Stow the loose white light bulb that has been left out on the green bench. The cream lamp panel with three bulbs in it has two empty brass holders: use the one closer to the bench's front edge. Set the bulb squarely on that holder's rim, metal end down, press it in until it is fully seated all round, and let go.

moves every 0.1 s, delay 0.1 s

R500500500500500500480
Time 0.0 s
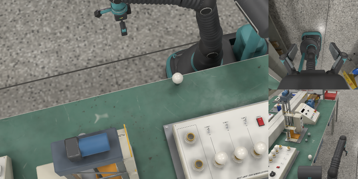C567 R462905498500600500477500597096e551883509

R506496495499498503500
R517490488499494507500
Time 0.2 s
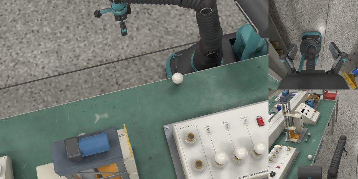C567 R462905497500600500476500597096e551883509

R529483480498491511500
R536479473496489513500
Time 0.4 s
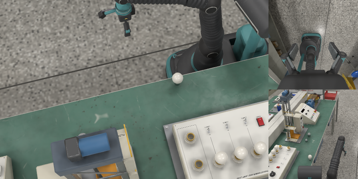C567 R467903494493600499471499596086e556882509

R541476469495487515500
R544476467493485516500
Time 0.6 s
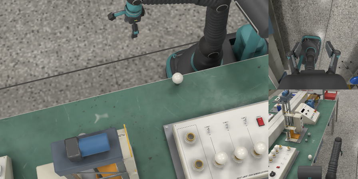C567 R475898488483598495463498593076e567881511

R545476467491484516500
R545477466489483517500
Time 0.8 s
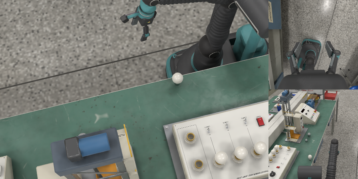C567 R484893480472595488453497588076e578882514

R546479465488483516500
R547481465487483515500
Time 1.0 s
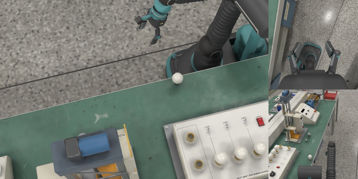C567 R494888473462590477443497582076e589884520

R547483465485483514500
R548486464484483513500
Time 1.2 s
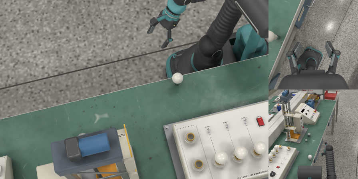C567 R503884465456583464434497575076e597886527

R547489465485484511500
R544492466487486508500
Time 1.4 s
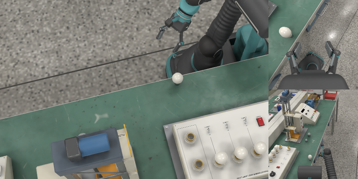C567 R513882457454574451425498567076e601890537

R537496467488487506500
R526503467489488505500
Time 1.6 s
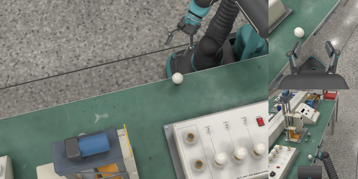C567 R522880450455566440420499559076e600893547

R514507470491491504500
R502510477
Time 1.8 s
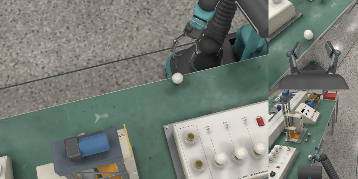C567 R527881443457560432415499553076e596894554

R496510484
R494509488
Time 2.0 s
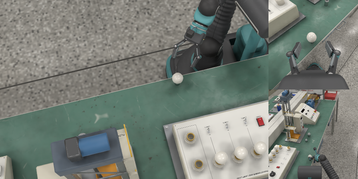C567 R526883439458558430414499551076e594894555

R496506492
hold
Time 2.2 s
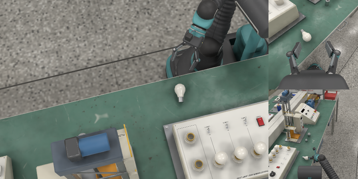C567 R525885437458558430414500551076e593893553

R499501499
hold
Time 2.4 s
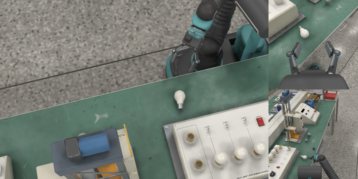C567 R525885436458558430414500551076e593893553

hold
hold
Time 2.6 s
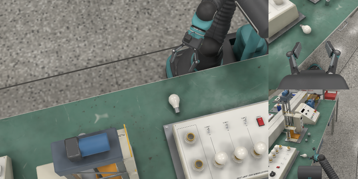C567 R525886436458558430414500551076e593893553

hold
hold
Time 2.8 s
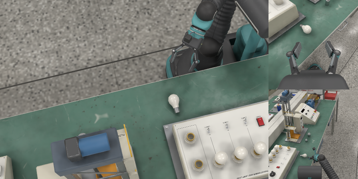C567 R525886436458558430414500551076e593893553

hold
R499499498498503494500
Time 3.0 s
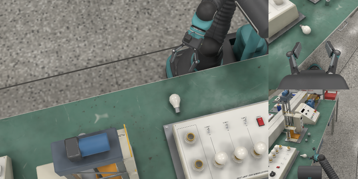C567 R525885436458558430414500551076e593893553

R499499495497507488500
R498499493497510483500
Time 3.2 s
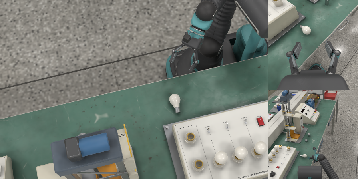C567 R525885436459559430416506554076e593893552

R498499493497511481500
R497499492497513479500
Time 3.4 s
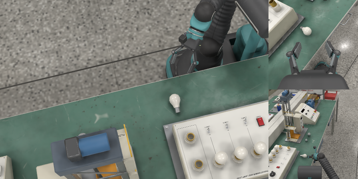C567 R524885434462562432422518560076e592891549

R497499491497516477500
R497499490497518475500
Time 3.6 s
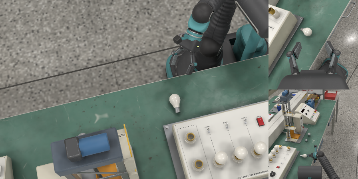C567 R524885433465566434432531567076e590890546

R497499489498519474500
R496499488499521474500
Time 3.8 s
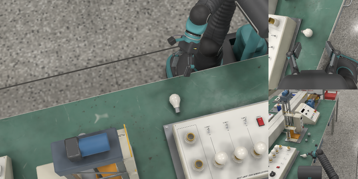C567 R523884430469571437449544574076e588888541

R496499487499522474500
R496498487500524473500
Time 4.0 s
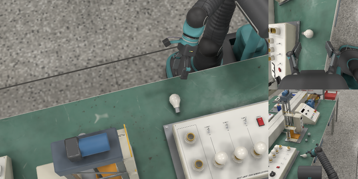C567 R522884428474576440471553580076e585885536

R495498486501525473500
R495499485501526474500
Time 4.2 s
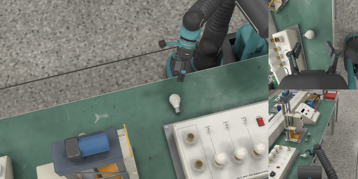C567 R521884425479581445497556583076e581884530

R496499486502527476500
R496499486504527477500
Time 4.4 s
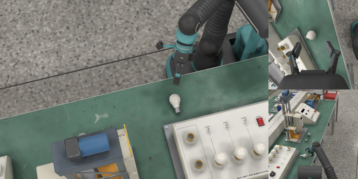C567 R520884422484584449524554581076e577882523

R496500486504527478500
R496501487505527479500
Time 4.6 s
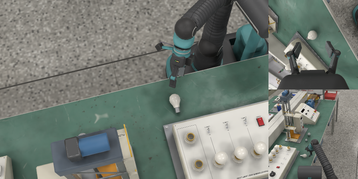C567 R519883419489588454548545575076e572881517

R497500488505526481500
R497502489506525482500
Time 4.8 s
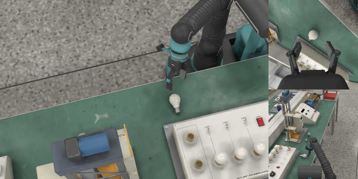C567 R518883416494591459568534565076e568881510

R497502490506524484500
R497503491506522486500
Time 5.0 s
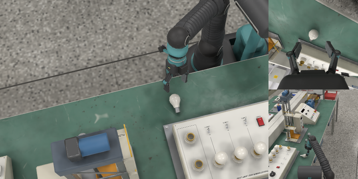C567 R518884414499593463583522552076e564882504

R499504493506520488500
R500506495505517490500
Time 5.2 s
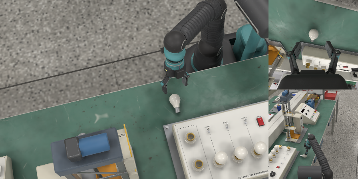C567 R517884412503594467592511538076e561882500

R500507496505514492500
R500508497503508496500
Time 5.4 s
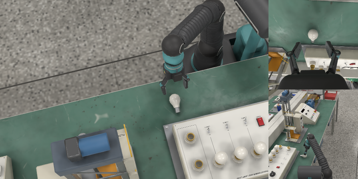C567 R517886411505595470596503527076e559883497

R501510497
R501508498
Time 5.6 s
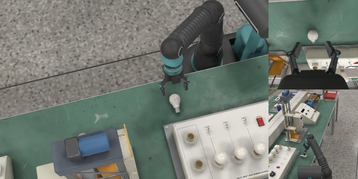C567 R517888410506596472597500523076e558883495

R500507498
hold
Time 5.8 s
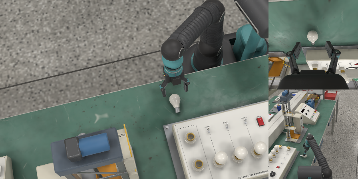C567 R517889410506596472597501523076e559883496

R500501500
hold
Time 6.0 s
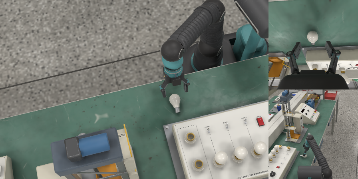C567 R518890410506596472597501523076e559883496

hold
R500510498500501500494
R500520495
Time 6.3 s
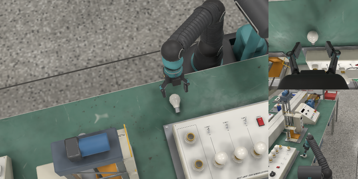C567 R517890410506596472597501523076e559883496

R500526494
R501526494
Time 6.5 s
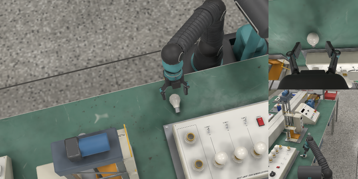C567 R517896408506596472598500522076e560882498

R501522494500500499500
R501515496
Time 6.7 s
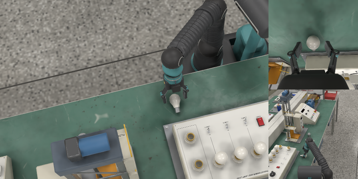C567 R518901407506596472598500522070e561882499

R501507498
R501502500
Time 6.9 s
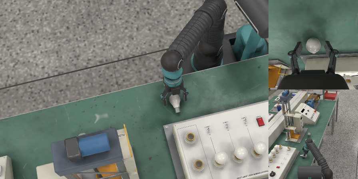C567 R518904406507596472598499522070e561882499

R500500500
R500500500500500500460
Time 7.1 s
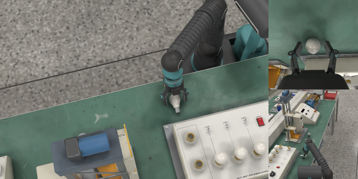C567 R518904406507596472598500522070e562882499

R500500500500500500460
R500500500500500500460
hold
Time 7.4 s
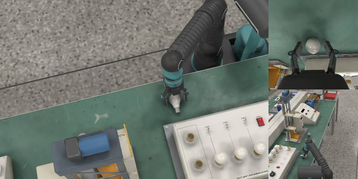C567 R518904406507596472598500522068e562882499

R500499500500500500460
R500499500500500500460
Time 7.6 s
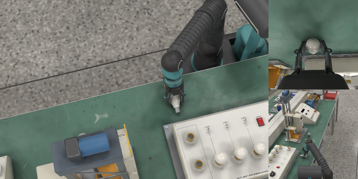C567 R518904406507596472598500522043e562882499

R500500500500500500490
R500500501500500500490
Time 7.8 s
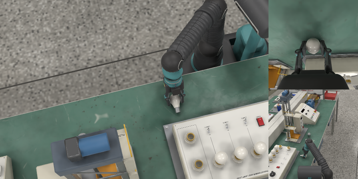C567 R518904406507596472598500522042e561882499

R500500501500500500490
hold
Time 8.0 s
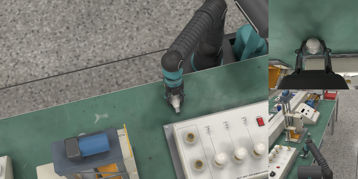C567 R518904406507596472598500522042e561882499

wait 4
R500494498498494503500
R501488495495488506500
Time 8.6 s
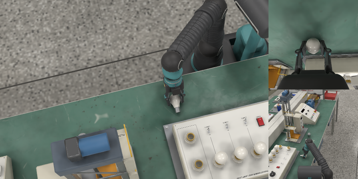C567 R518904406507596472598500522042e562882499

R502482493494484509500
R502479492493481510500
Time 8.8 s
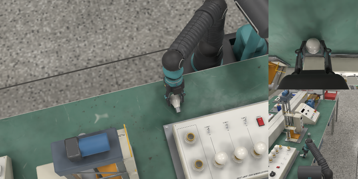C567 R518902405505595469595505530042e562882500

R502476491493479512500
R502473490493477513500
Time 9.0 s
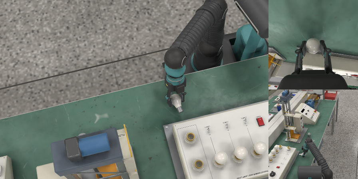C567 R518897403502594466589513543042e562882499

R503471489492475515500
R503471489492474516500
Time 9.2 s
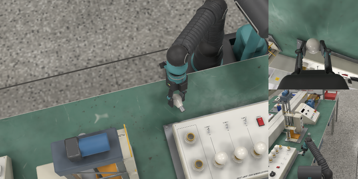C567 R519892401499592461579524556042e562882498

R503471488492473518500
R503472487492473520500
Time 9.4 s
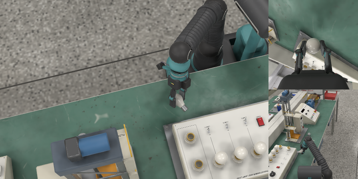C567 R520885399496590456563536568042e561882498

R504473486492472522500
R504473485492472523500
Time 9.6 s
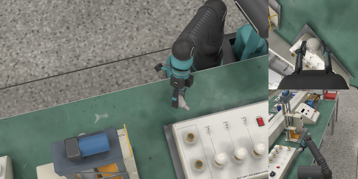C567 R520879396493586450542548577042e561883496

R504474484493473523500
R505474482493473525500
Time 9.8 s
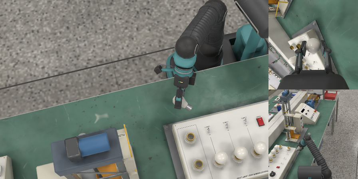C567 R521874393490582444516557580042e561883496

R505477479494474526500
R506479478494475526500
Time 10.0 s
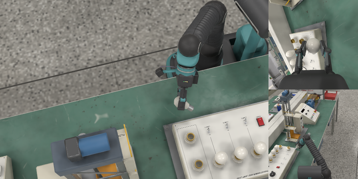C567 R522868389487577438489561578042e561883494

R507483475495476526500
R509487473495478527500
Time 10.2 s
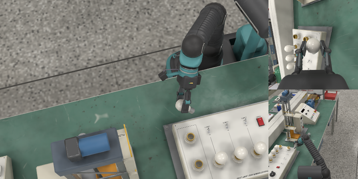C567 R523864384485572433463559572042e561883492

R509493471495480527500
R509496472495481526500
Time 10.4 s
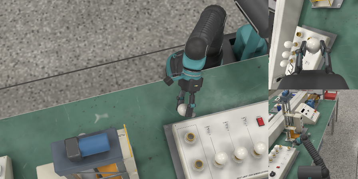C567 R525861378482567428441551562042e561884489

R508498472496482525500
R507498475496484523500
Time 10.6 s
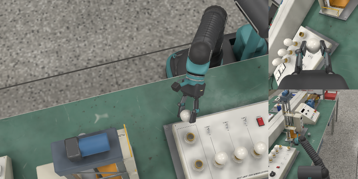C567 R526860372480561423424540551042e561884489

R507500479497487522500
R505501482497489520500
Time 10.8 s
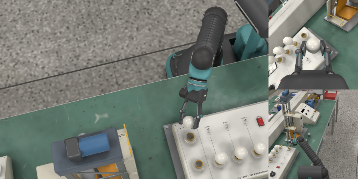C567 R528859366480556420412526540042e562884488

R504501486498490517500
R503502491498492514500
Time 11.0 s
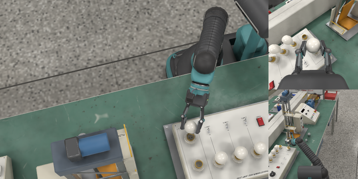C567 R529860362478552417406513533042e562884487

R502505496499496509500
R501508499
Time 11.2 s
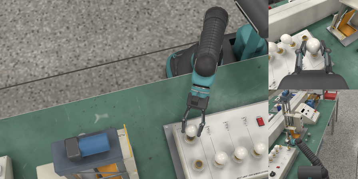C567 R530860360478548415404503527042e563884488

R500509500
R500508501
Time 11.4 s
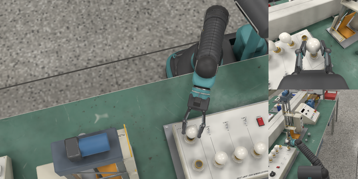C567 R530862360477547415403500526042e563884489

hold
R500501500
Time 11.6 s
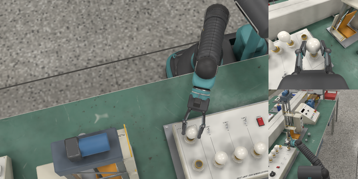C567 R530864360477547415403500526042e564883491

hold
hold
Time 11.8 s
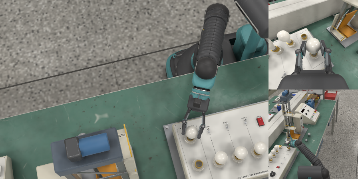C567 R530864360477547415403500526042e564883491

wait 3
R500500501
R500501503
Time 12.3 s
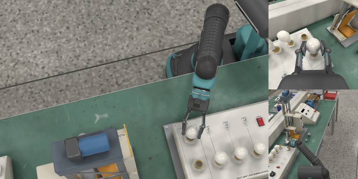C567 R530864360477548415403500526042e564883491

R500503503
R500504502
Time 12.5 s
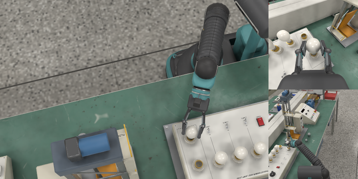C567 R530865360477547415403500526042e564883491

R500505501
R500505501
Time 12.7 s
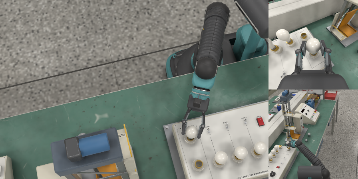C567 R530866360477547415403500526042e564883492

R500506500500499500500
R500506500
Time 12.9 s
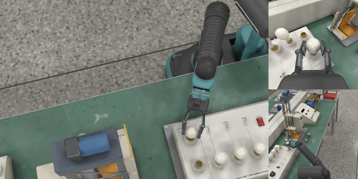C567 R530867360477547415403500526042e564883493

R500506500
R500506500
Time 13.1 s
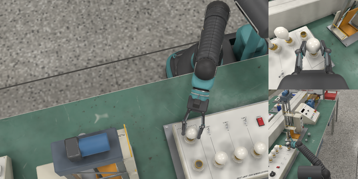C567 R530868360478547415403500525042e564883494

R500505500
R500505500
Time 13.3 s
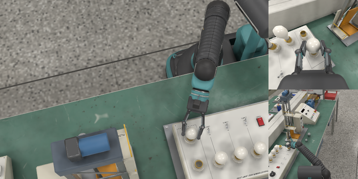C567 R530869360478547415403500525042e564883495

R500505501
R500506501
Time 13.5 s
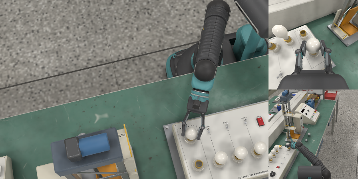C567 R530870360478547414403500525042e565883495

R500500500500500500500
hold
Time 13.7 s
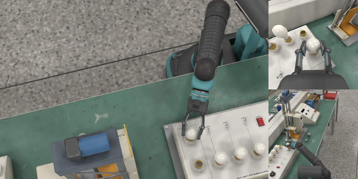C567 R530870360478546414403500525042e565882495

hold
hold
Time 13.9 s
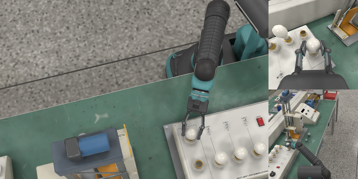C567 R530870360478547414403500525042e565883495

hold
hold
R500500500501500500526
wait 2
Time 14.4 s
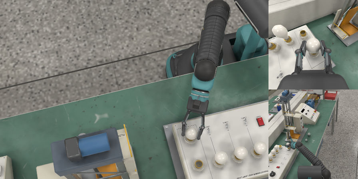C567 R530870360478547415403500525042e565883495

hold
hold
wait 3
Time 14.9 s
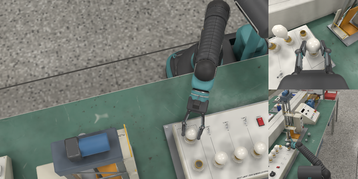C567 R530870360478547415403500525042e565883495

hold
hold
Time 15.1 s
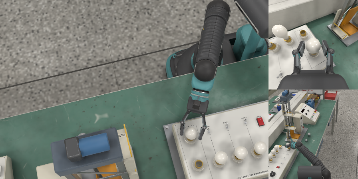C567 R530870360478547415403500525063e565883495

R500500501500500500512
R501496506
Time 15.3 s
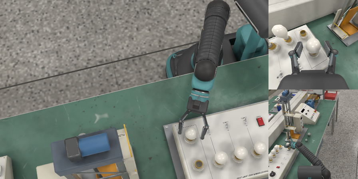C567 R530870360478547415403500525068e565883495

R503491514
R505486522
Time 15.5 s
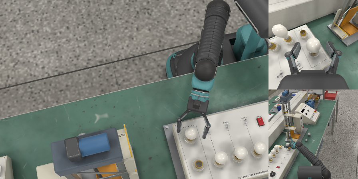C567 R530870361478548415403500525080e565882496

R506483527
R507480529
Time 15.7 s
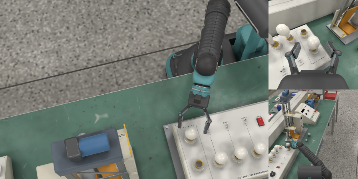C567 R531867365478547415403500525080e566882499

R506480528
R505482523
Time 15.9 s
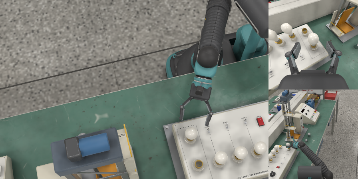C567 R533863372478547415403500525080e567882503

R504485518
R503492510
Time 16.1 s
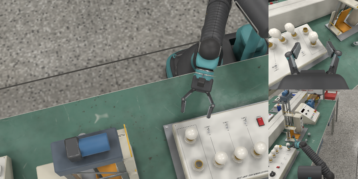C567 R534859377478547415403500525080e568881506

R501497504
hold
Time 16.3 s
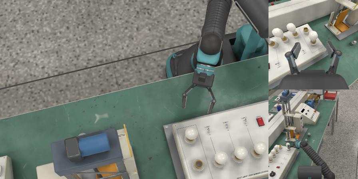C567 R535856380478547415403500525080e568881508

hold
hold
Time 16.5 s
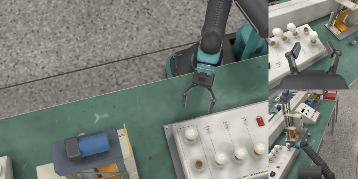C567 R535856380478547415403500525080e568881508

hold
hold
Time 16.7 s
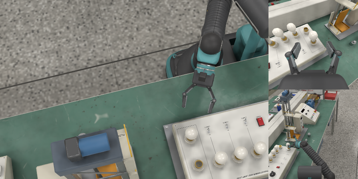C567 R535856380478547415403500525080e568881508

hold
hold
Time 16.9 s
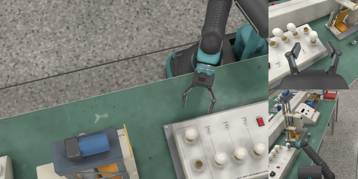C567 R535856380478547415403500525080e568881508

hold
hold
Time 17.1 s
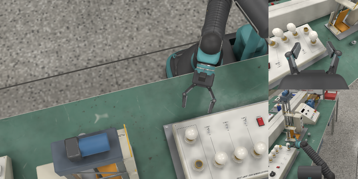C567 R535857380478547415403500525080e568881508

done
